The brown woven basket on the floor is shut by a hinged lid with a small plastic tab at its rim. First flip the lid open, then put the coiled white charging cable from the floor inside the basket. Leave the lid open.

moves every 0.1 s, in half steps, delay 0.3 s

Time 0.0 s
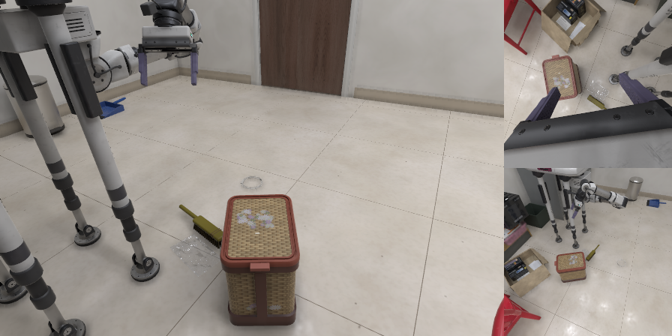C531 R448551436498587452400497500110e441543544

hold
R500494500
R500482500e500482500
R500464500e500464500
R500450500e500450500
R500444500e502446499
R500444500e502448499
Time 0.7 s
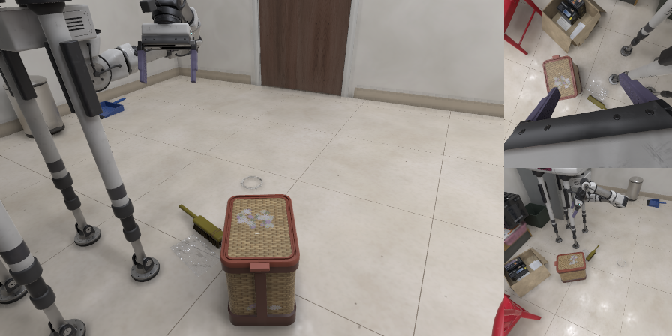C531 R448549436498587452400497500110e441541544

R500450500e500452500
R500462500e499460503
R500480500e499474503
hold
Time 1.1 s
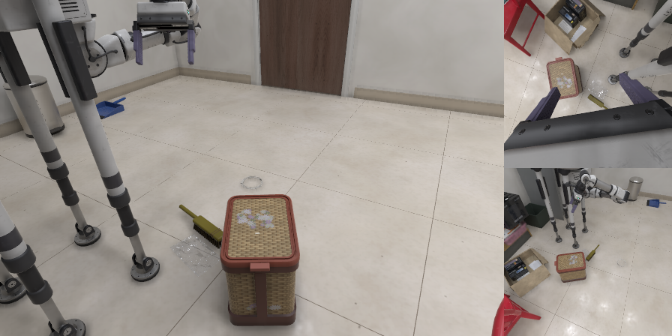C531 R448537436498587452400497499110e441531543

hold
hold
hold
R500498500
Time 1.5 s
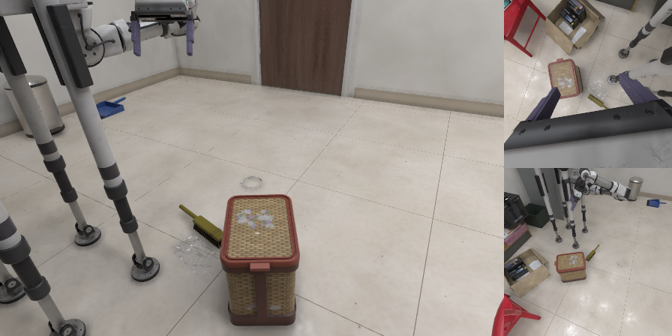C531 R448534436497587452400497500110e441525544

R501500497
R504504489
R508512476500500500493
R515522457498498496500
R521536438496496493485
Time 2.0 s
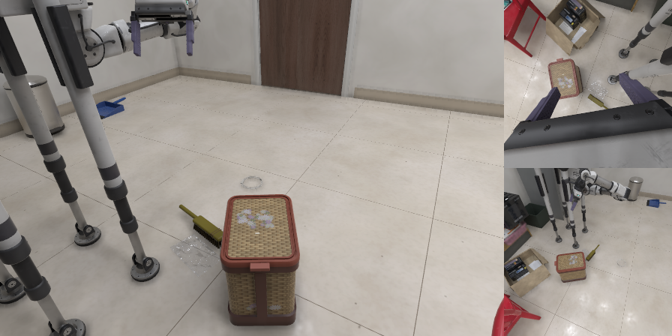C531 R448534436498587452400497500110e441525544

R526552425496494487500
R529564419493494481487
R529574419493492477500
R531580422494490474492
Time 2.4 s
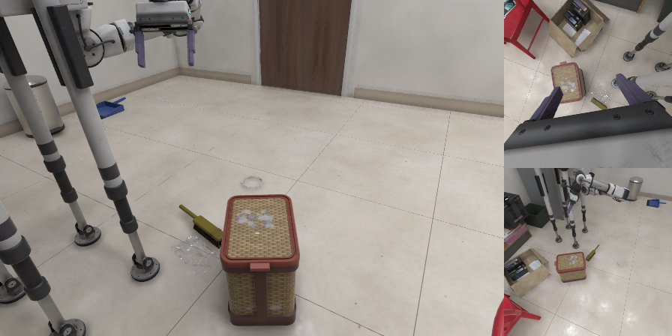C531 R452540426501587450400500498095e445524539

R531582427496488473500e534504448
R529584432498488472492e536506438
R528588435501488470500e540506427
R528590439505486469492e542508413
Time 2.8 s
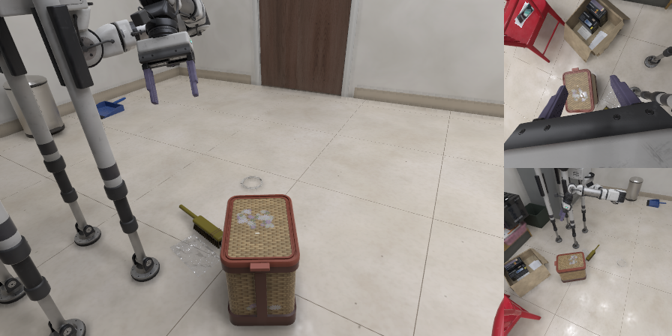C531 R459557408520583448402518491079e454524527

R530592443508486467500
R530594448511486468493
R529596450516484468500
R528598453518482469492
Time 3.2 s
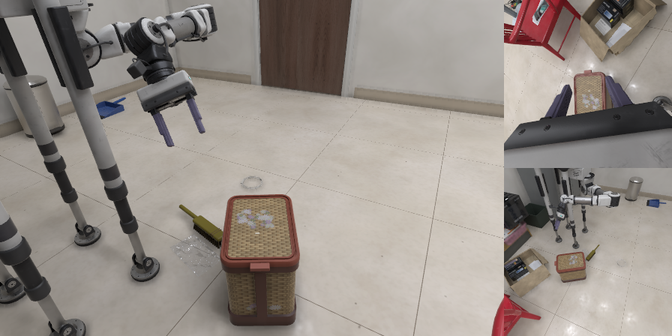C531 R464573397538579452408535484063e460525516

R530598456522482472500
R530598461523482475497
R532600465526482476500
R531600467528482480500
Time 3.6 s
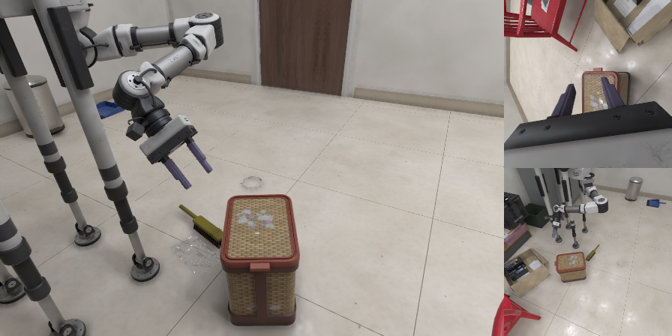C531 R470592387559573466419555479048e467530493

R532602469530484483500
R532602473531484485500
R534602479530484488500
R536596482527484491500
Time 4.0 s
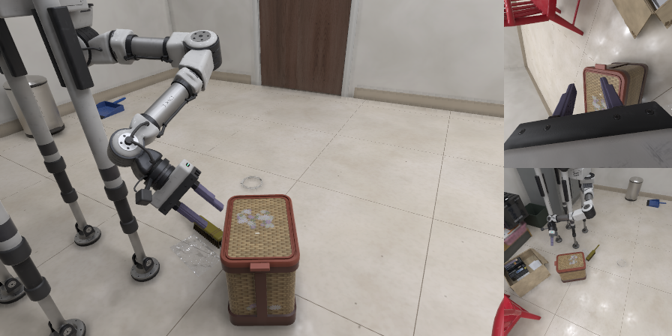C531 R477612380572568487431570482045e467539468

R537586489520488495500
R532570493512494497500
R526548498
R518528500
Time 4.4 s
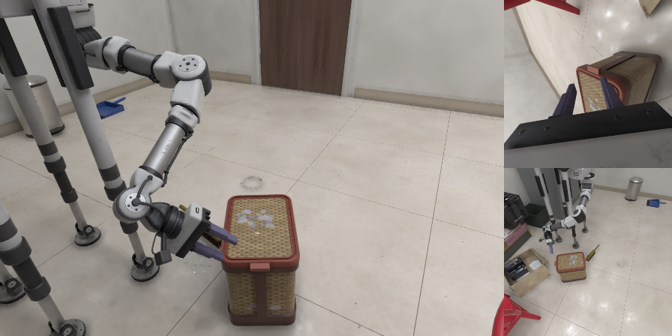C531 R484632375578563508438578489045e460551449

R510512502
hold
R500500500
hold
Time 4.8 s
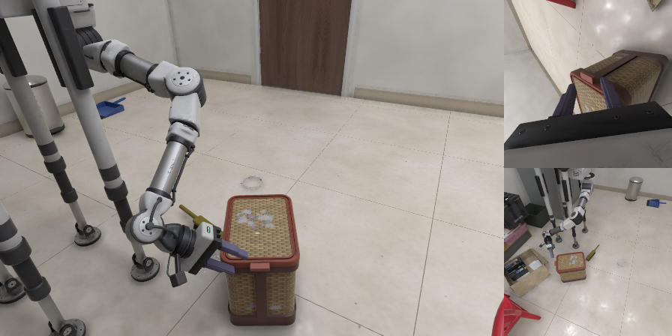C531 R489641375578561512439579491045e457558444

hold
R505506502500498500500
R512514505
R520526510
R531536514
R537538516
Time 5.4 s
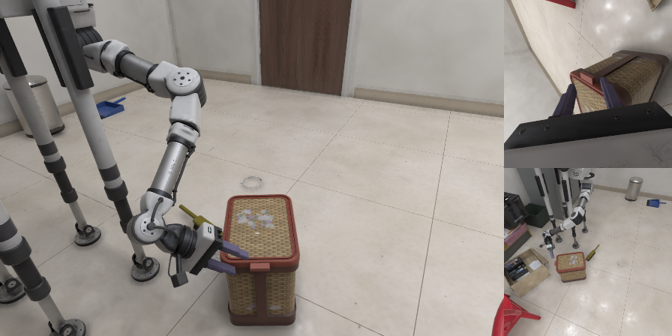C531 R489641375578561512439579490045e457558444

R536532514503498501500
R531522509
R526514507500500500500
R521500506
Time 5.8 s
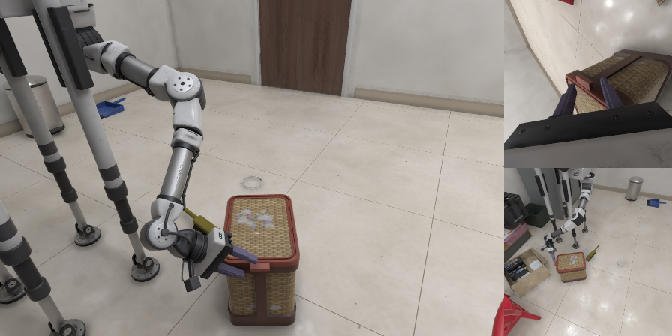C531 R495648377578561512439579490045e456562445

R515488504
R510472502496496500500
R504462503488492499500
R501446506481486498500
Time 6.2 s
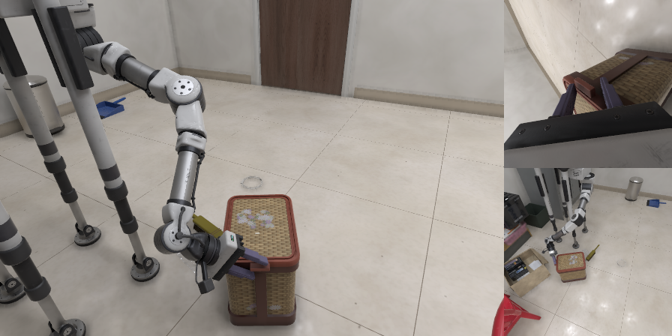C531 R500651379578561513439579490045e456563445

R500434509476482496500e521464530
R501422515473478495500
R500418522471476494500
R500416531469474495500
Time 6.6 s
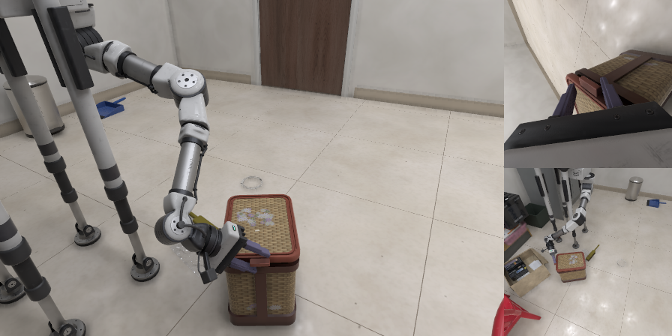C531 R501641380577562513441578479045e460557450

R502414537469476495500
R504416545469476495500e520460564
R506416553466476494497e519440566
R503420561467476496500e515440573
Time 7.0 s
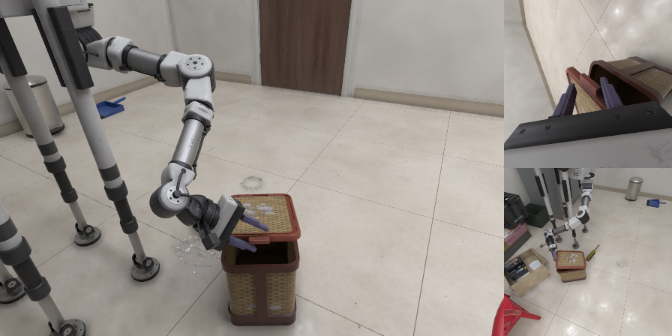C531 R501625385577562512449572454045e464550461

R504422567467478496500
R506428575468478498500
R506432581467478496490
R505436589466478499500
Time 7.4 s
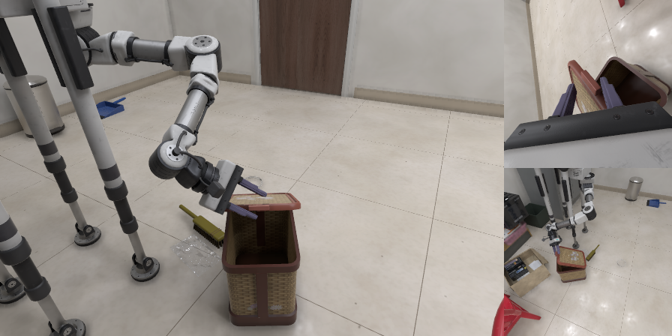C531 R501610394577563510458562434045e467541471

R505440593466478499496
R505446598466478499500
R504452600466478499500
R503460606469478500500
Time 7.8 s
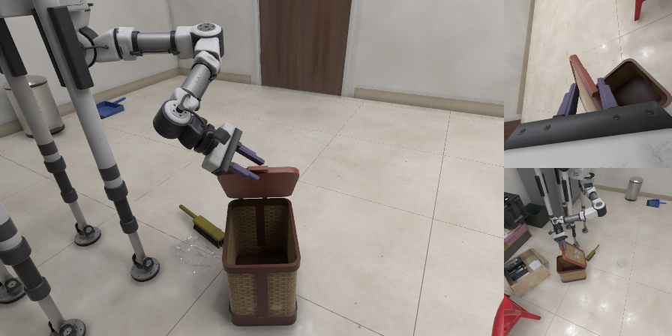C531 R502596410577563506470545416036e467537493

R502466608470480501500
R501474606471480501500
R501482606471480501497e423516611
R500492596474482502497e424512595
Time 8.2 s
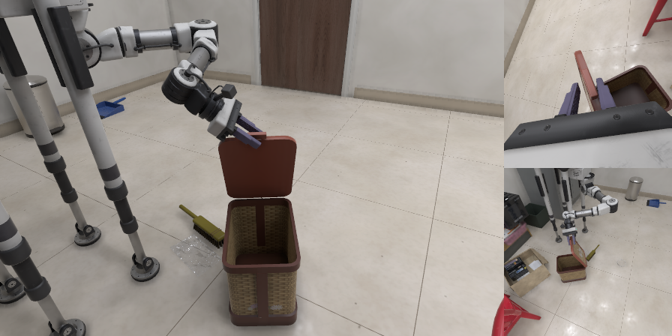C531 R503585433577564502485521403032e456537524

R501498584478484500500e428516580
R499504567482488500500
R499504556487490500500
R500504545489492501500
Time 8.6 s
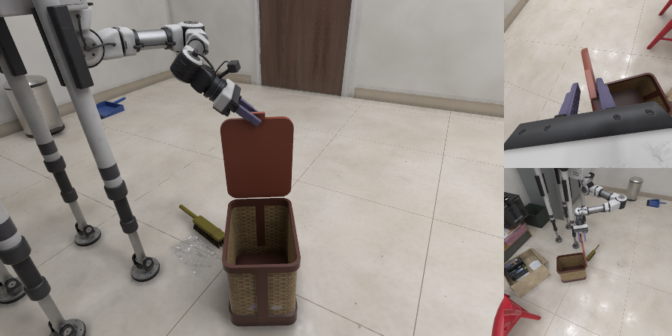C531 R503582453576565499498501400032e441540544

R501506538491492500500
R501506529494494501500
R499504521496496500500
R500502513496496500500
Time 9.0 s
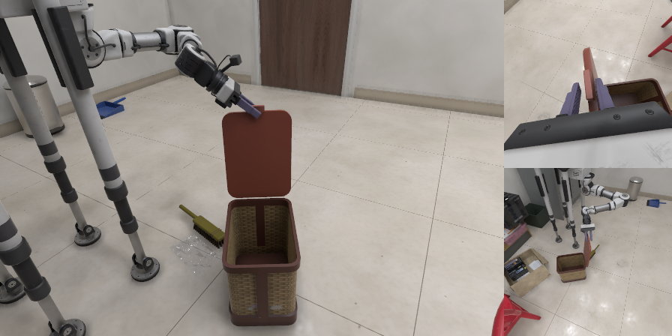C531 R503582463576565499504493400029e434543551

R499504512
R499504512498498501500
R499504512498498501500
R501502511496498500500
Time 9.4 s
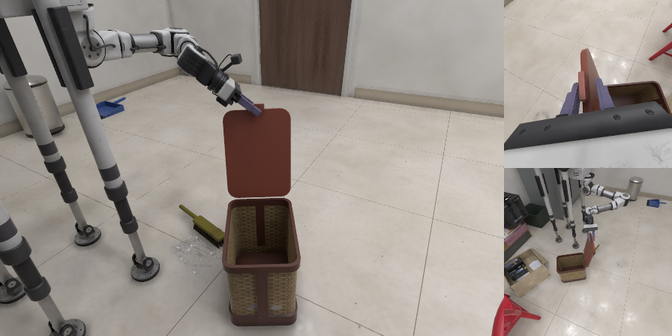C531 R503583468576565499508488401029e428545554

R501502511496498500500
R500502509
R500500504500498500500
hold
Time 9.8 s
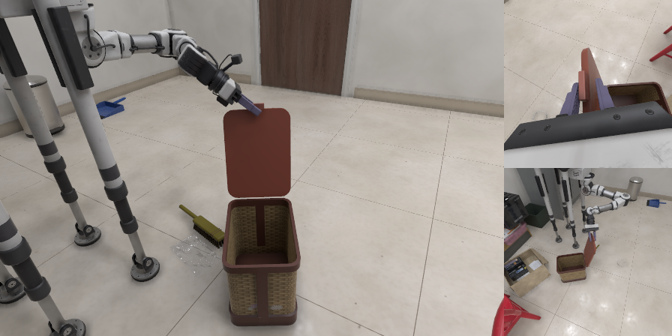C531 R503584470576565498510486401029e426546555

R500500500
hold
R500496500500500500503
R500484504
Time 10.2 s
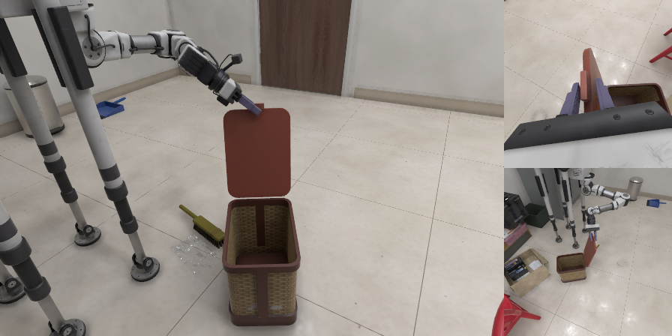C531 R503584472576565499511486402029e425546556

R501468511499500498507
R506450526502502499500e479464517
R517442543502502499506e468452522
R533446568503504501500e453456527
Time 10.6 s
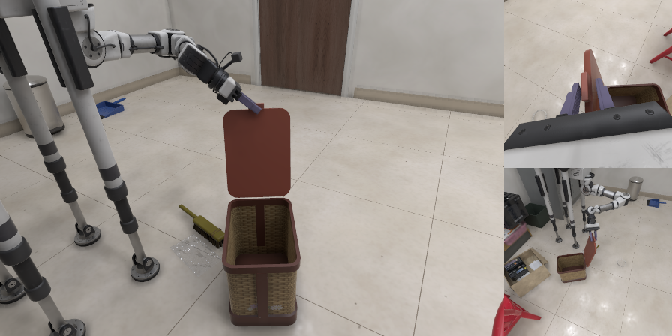C531 R503581472576565499511485402034e425545557

R547466588503504501500e442478531
R555496598503504501500e441494529
R555524598503506501500e450508520
R546552595503506501500e456522515
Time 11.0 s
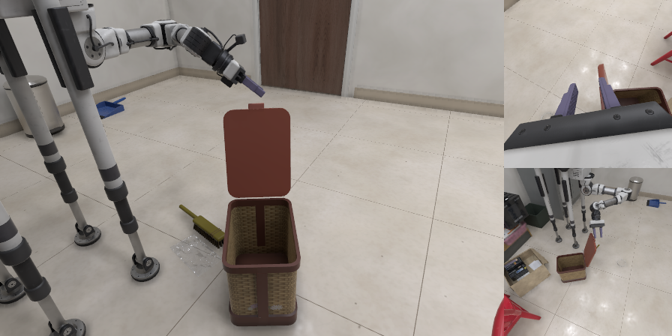C531 R507572482576565498509487401040e419538560

R539564590504506500500e461528512
R528580584504506500500e464534509
R519590580504506500500e464536509
R509594573504506500500e465538506
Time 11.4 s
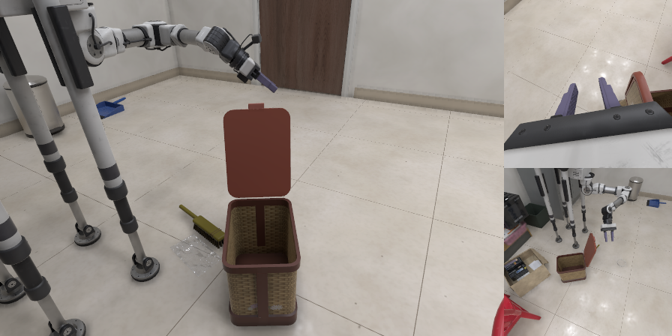C531 R518577502576565497505489401040e409539565

R502600568504508500500e469538504
R495600563504508500500e470538501
R488604557504506500500e469542500
R483606551504506500500e472540498
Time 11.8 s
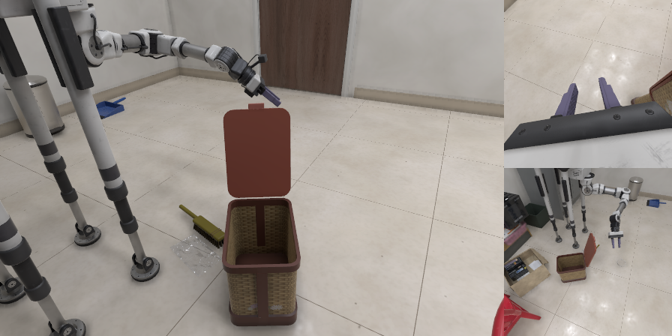C531 R521598519575565495500493400040e400548567

R477608549504506500500e476538496
R474608546503506501500
R471608541503506501500
R467610538504506500500
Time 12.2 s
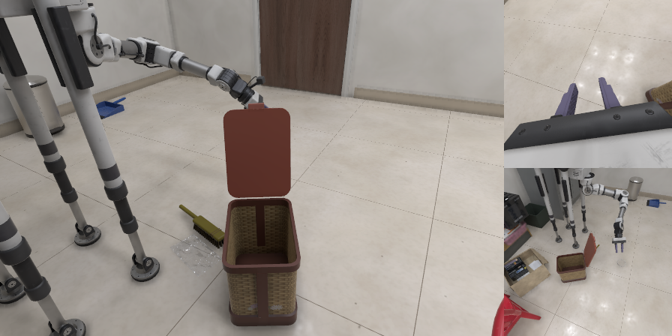C531 R519616529575566494496496400040e396554567

R464608535504506500500
R463608534504506500500
R461610530503504501500e475562477
R459610526e473566473
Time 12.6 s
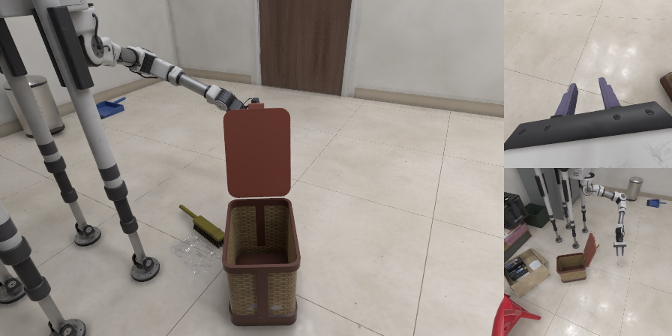C531 R513639538575566492491498400040e391563565

R460610524501502502500e479564470
R460610524e490554471
R461610521e502546472
R460612519e514540473
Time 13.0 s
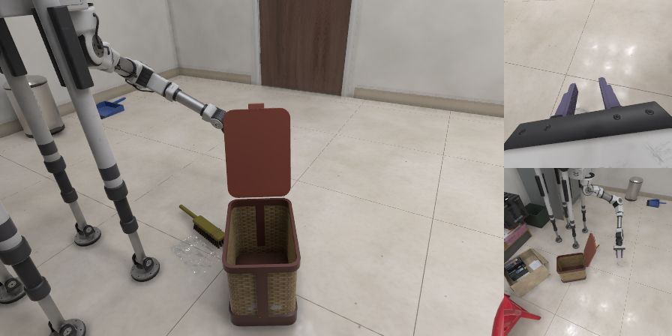C531 R505661544575566491489500401040e386575561

R464612518
R471606514
R478596509
R486580507e539538461
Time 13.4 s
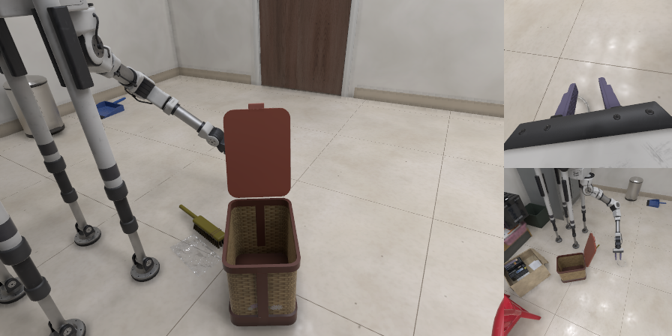C531 R498684548574566491488500401040e386584555

R494564505e535534463
R501546502e532526469
R502530499e525516479
R502514499
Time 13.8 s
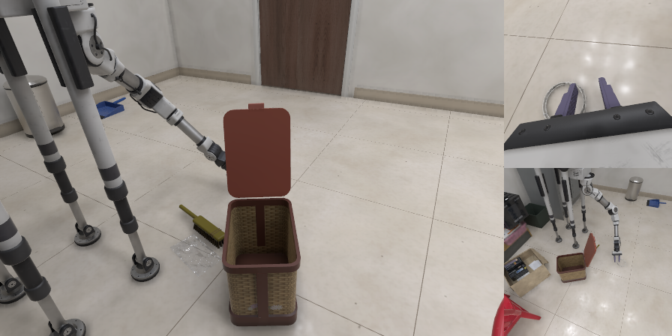C531 R494702550574566491488500401040e394591549

R500504500
hold
hold
R500500500500500500497
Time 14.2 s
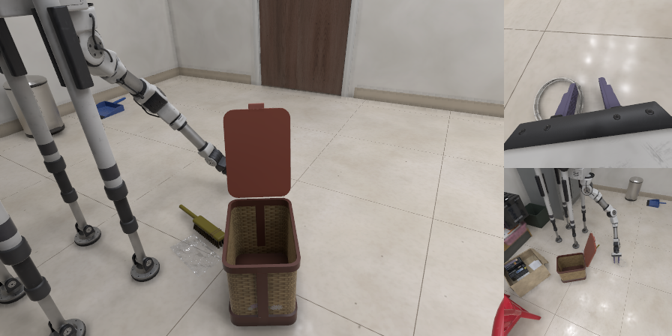C531 R494708550574566491489500401040e399595544

R500502504500500500497
R499504507
R499504512
R499502512502500499500
R497504512
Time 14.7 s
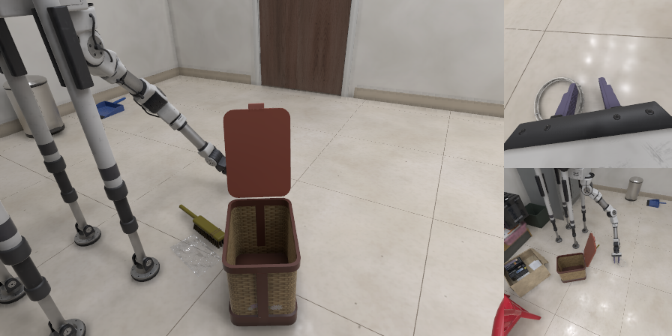C531 R494708550574567491489500401040e400595544

R496504511
R496506511
R499506512
R498508510
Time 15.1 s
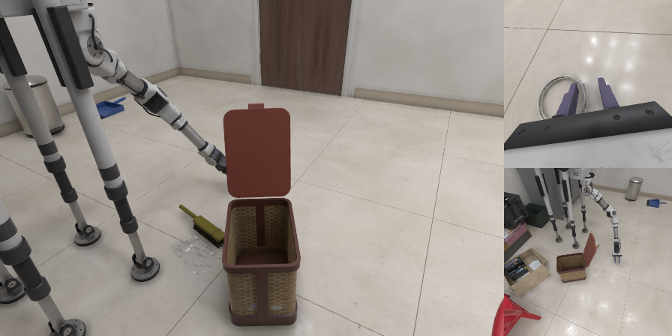C531 R494709553574566492489501401037e401595543

R499508507
R499510503
R500510500
R500510500
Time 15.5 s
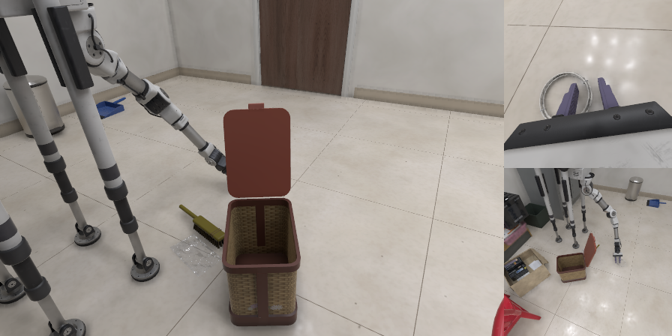C531 R493710555574566492489500401037e403596542

R500510500
R500512500
R500500500
hold
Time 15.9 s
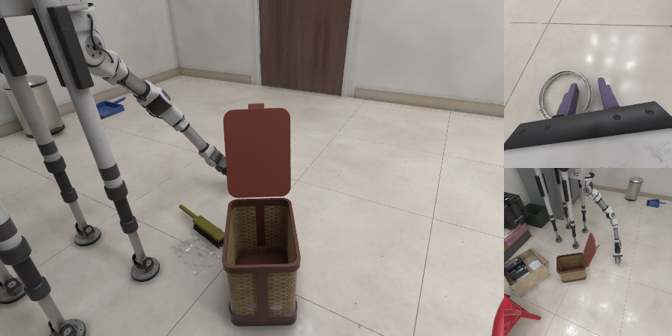C531 R493712555574566492489500401037e405597540

hold
hold
hold
hold
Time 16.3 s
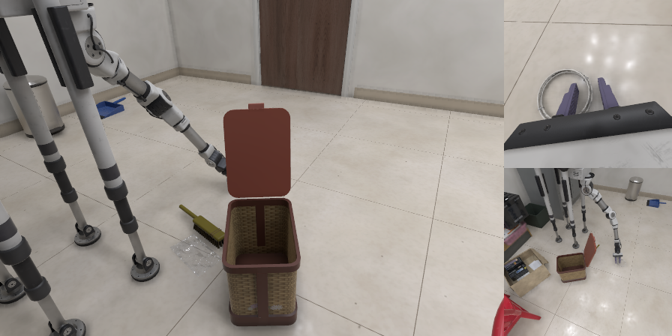C531 R493712555574566492489500401037e405597540

R500498500
R500498500500500500463
hold
hold
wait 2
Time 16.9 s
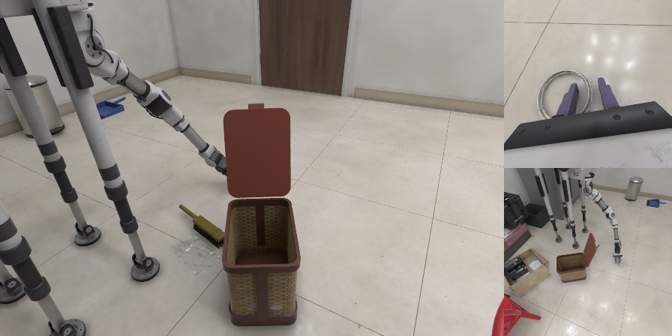C531 R493711555574566492489501401037e405597540

hold
hold
hold
hold
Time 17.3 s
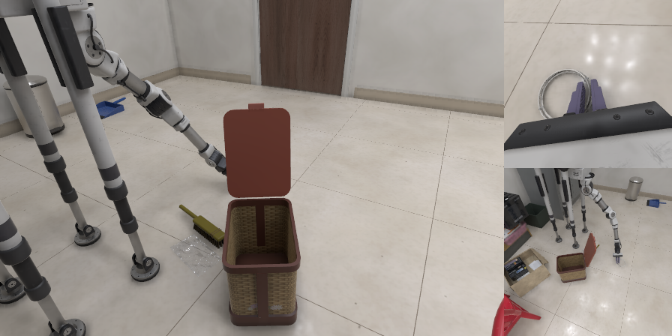C531 R493711555575566492489501401011e405597540

hold
R509486496
R519470489
R529454486
R533446482
R543430474
R551416468498502501500
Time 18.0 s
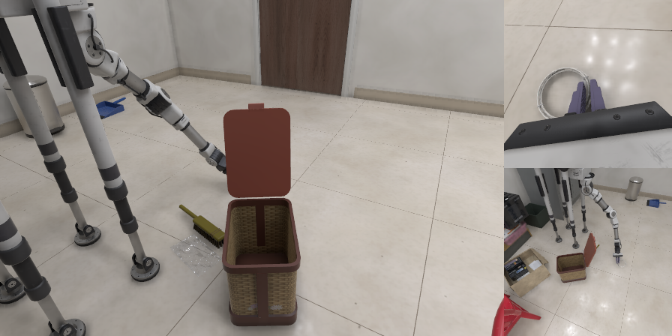C531 R495709554574566492489501401011e403595542

R556406464498504501500
R555406462
R553406458501506502500
R553406458501508506500e528444526
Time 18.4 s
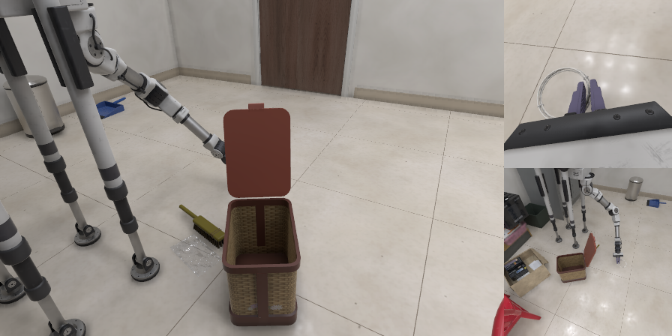C531 R503695549574567492488500401011e400589549

R554406456503510510500e552424528
R553408454503510512500e567414523
R551410450504510513500e574404515
R550410451504510513500
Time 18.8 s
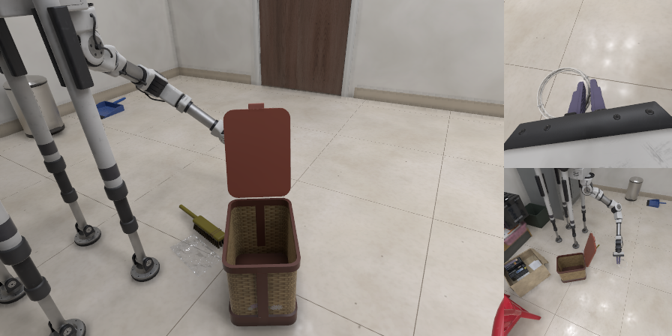C531 R514676541572568489484500401011e401580555

R549410449504512513500
R551412449505512515500
R551412444507512514500
R548414443507512514500
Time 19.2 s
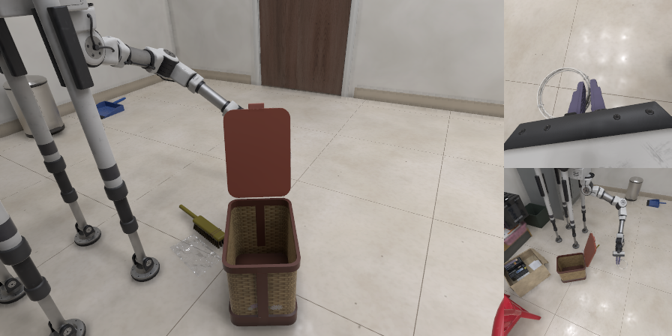C531 R524657531565575486478501403011e415562558

R546414440507512514500
R548416439508512516500
R548418434509510514500
R547420432509510514500
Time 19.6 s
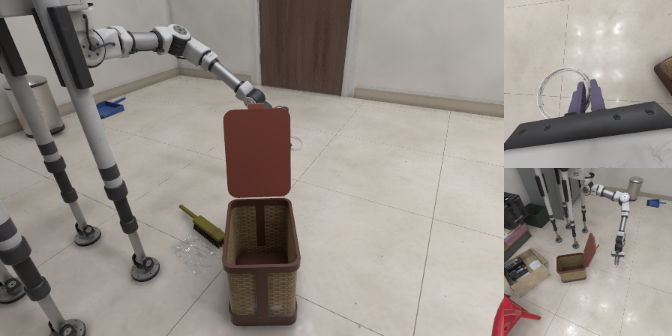C531 R534640520556581484469503405010e431542553

R544422430509508514500
R542424426509506514500
R542426422509504514500
R541428420511504513500
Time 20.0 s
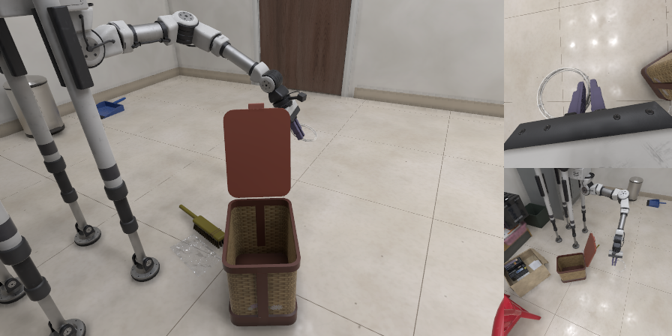C531 R544623507546587485462505408010e441532544

R537434415510502511500
R534438410510500511500
R530446405510498511500
R524450399510498511500
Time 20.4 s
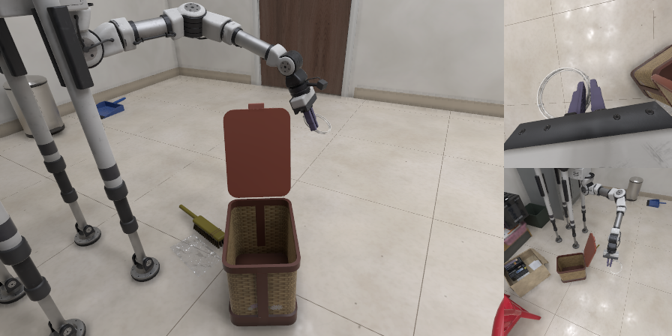C531 R553606489536593490457507410010e454524527

R517458394509496509500
R506470390507496510500
R492488388507496510500
R478502391509494509500
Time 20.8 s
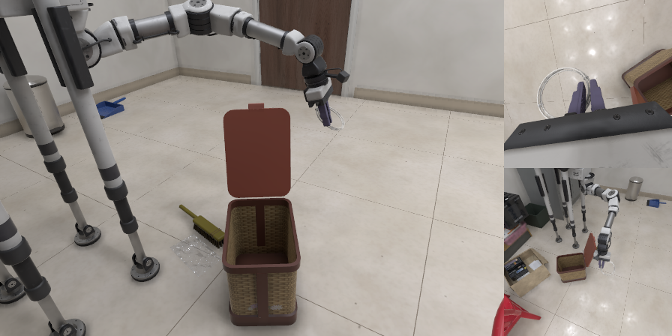C531 R558596472529595495457509410010e461521512

R461520397509494509500
R445534406507494510500
R430548421507494510500e503498461
R422554431506494508500
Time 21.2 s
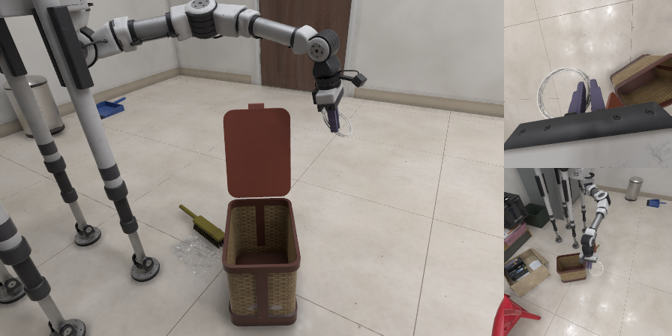C531 R556593449522597501459510409010e466522493

R416558446506494508500
R411564454505496511500
R408566462505496511500
R406568468505498511500
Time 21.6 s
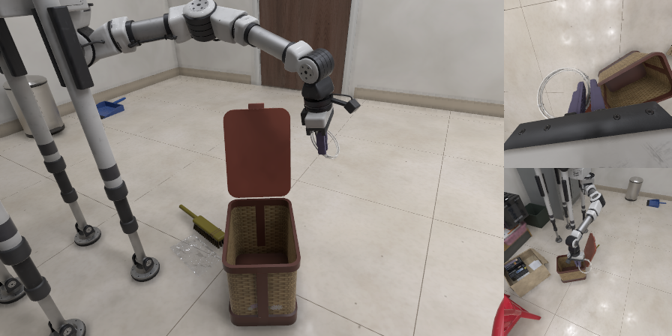C531 R543601432516598507463513408010e467521484

R406568472507498510500
R405568475507498510500
R407568479504500509500
R411566477504502509500
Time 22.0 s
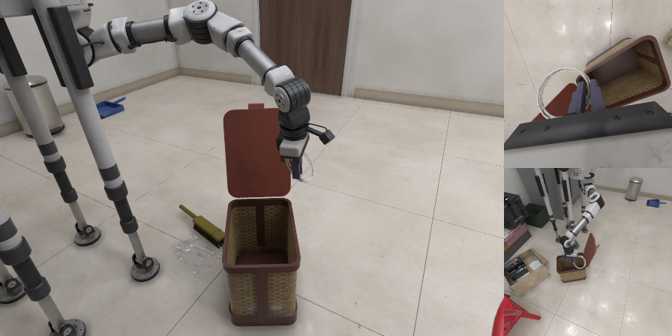C531 R525615424509599511464514408010e467523482

R424560477
R438550477502500504500
R458538483
R473526486
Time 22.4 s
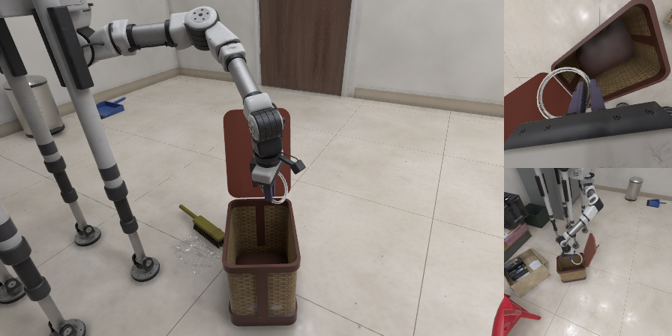C531 R506629419503599515463515408010e467527480

R488512493
hold
hold
hold
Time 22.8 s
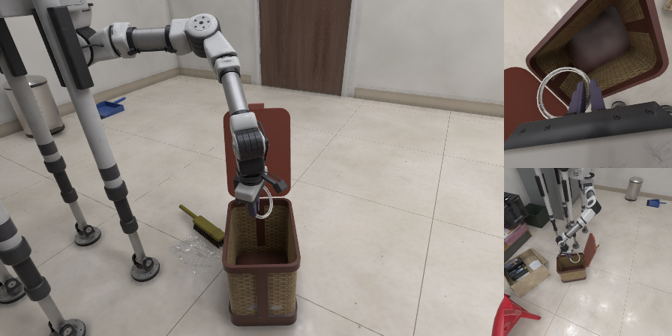C531 R497637416501599516463516408010e468531477

R500510500
R499524498
R497546495501500502500
R496562493
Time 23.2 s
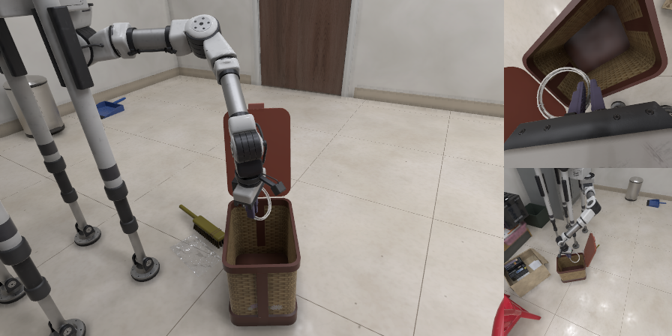C531 R496637415501599516463515408010e468531477

R495582494
R497592495
R497598495e488582479
R499598498e484586481
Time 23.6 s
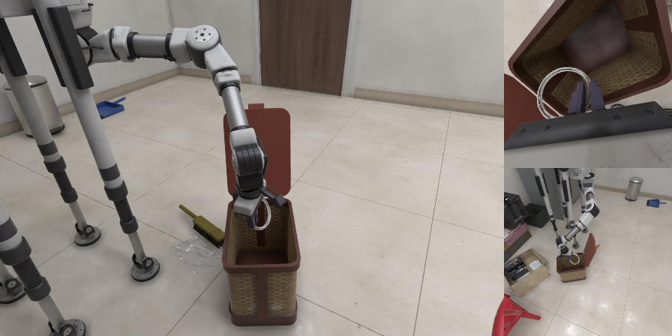C531 R495648414500599517463515408010e467538474

R498600501499502498500
R500598500
R500598500
R500596500
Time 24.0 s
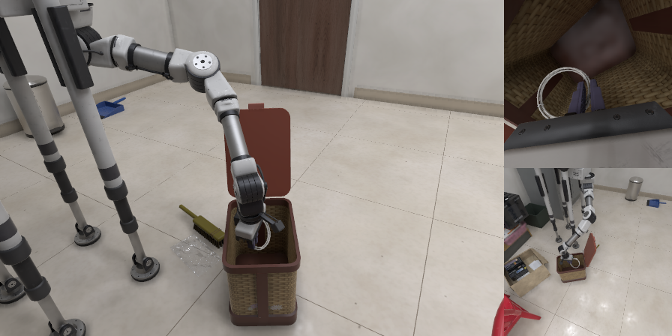C531 R495668413500599517463515408010e465553469

R500588500
R502574499
R502558499
R499546498
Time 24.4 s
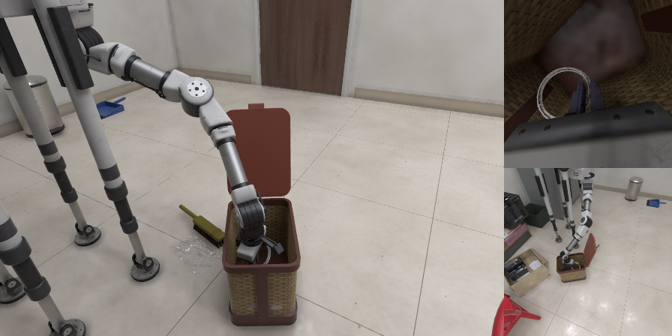C531 R495687414500599516463515408010e459569463

R500532500
R500522500
R502516499
R499514498
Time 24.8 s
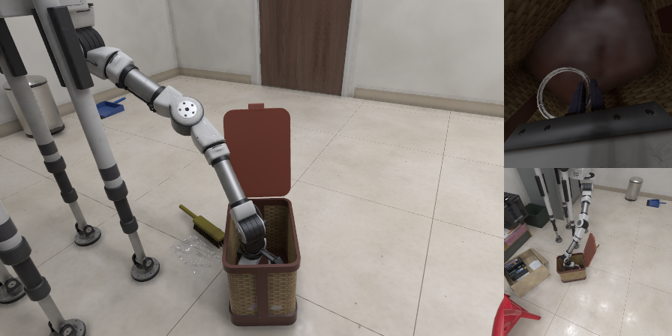C531 R495699414501599516463515408010e451580456

hold
hold
hold
hold
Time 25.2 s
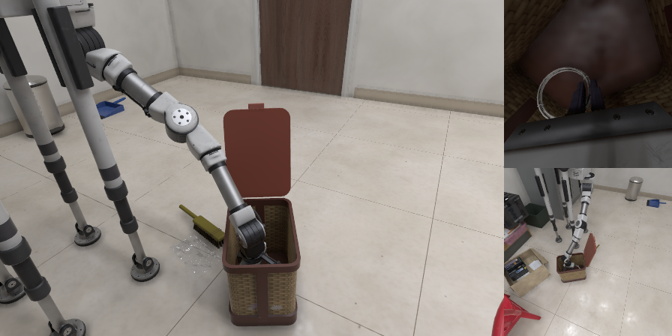C531 R495702414501599516463515408010e447585452

R500500500500500500524
hold
hold
hold
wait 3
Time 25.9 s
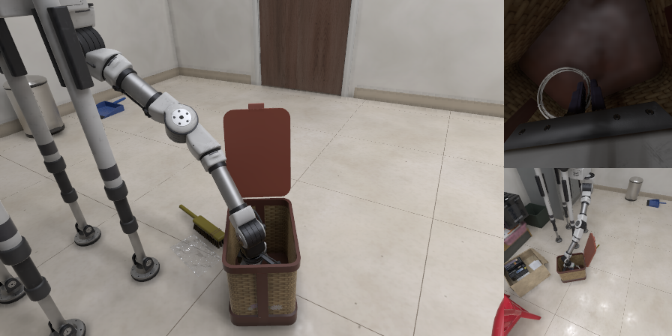C531 R495702413501599516463515408019e447584452

hold
R500494500
R500484500
R502464499
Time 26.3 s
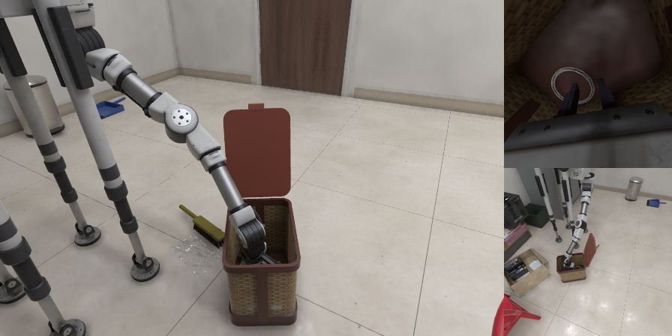C531 R495702413501599516463515408034e447584452

R502442499
R500420500
R499402503
R501392502
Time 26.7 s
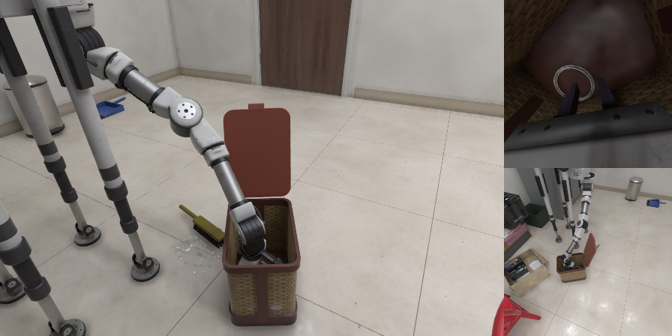C531 R495698413501599516463515408034e451581455

R501388502
R500388500
R500388500
R499386498501498502514
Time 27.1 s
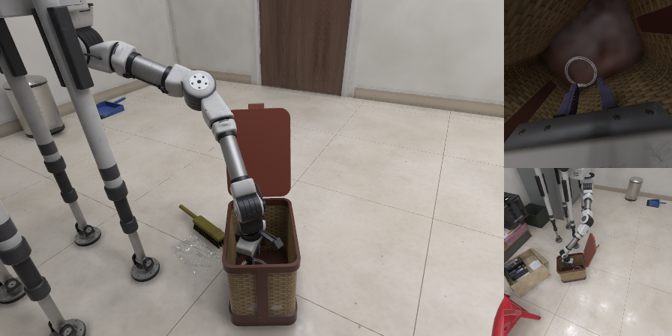C531 R495678413502599516463516409034e461565465

R499388498e513416522
R502388499501500502540e509418522
R502388499
R502396499501500502540
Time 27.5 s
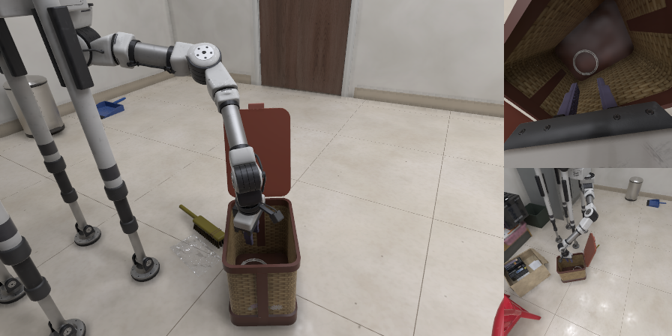C531 R495652413501599516463516408034e467544474

R499406498501500502527
R500430500
R500452500
R500474500
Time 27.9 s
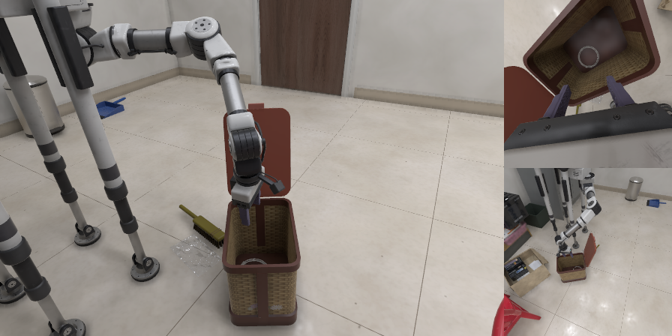C531 R495633414501599517463516409075e468533477

hold
hold
hold
R500500500
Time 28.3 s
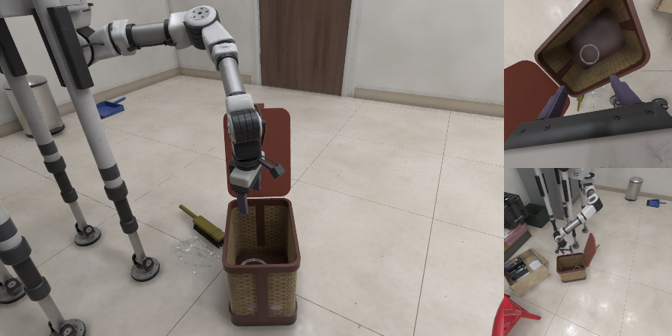C531 R495624414501599517462516409080e467526480

hold
hold
hold
hold
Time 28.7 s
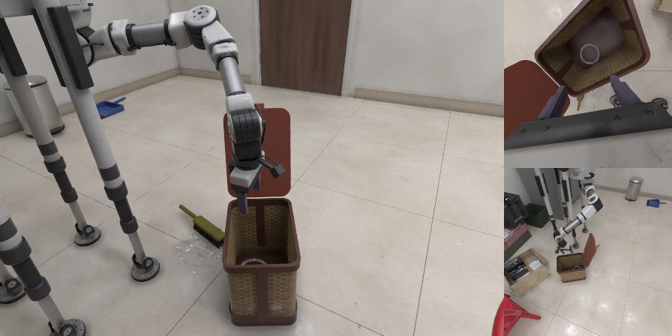C531 R495624414500599517462516409080e467526479

hold
hold
hold
hold
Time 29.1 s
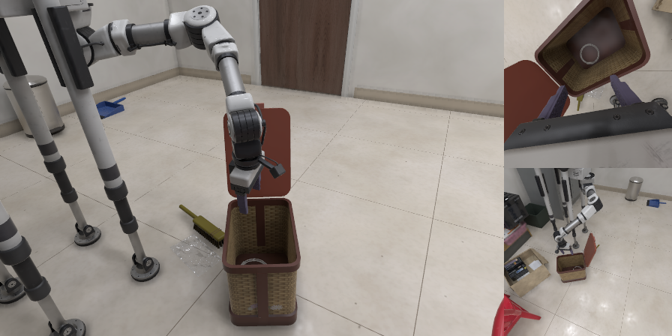C531 R495624414501599517462516409080e467526479

done
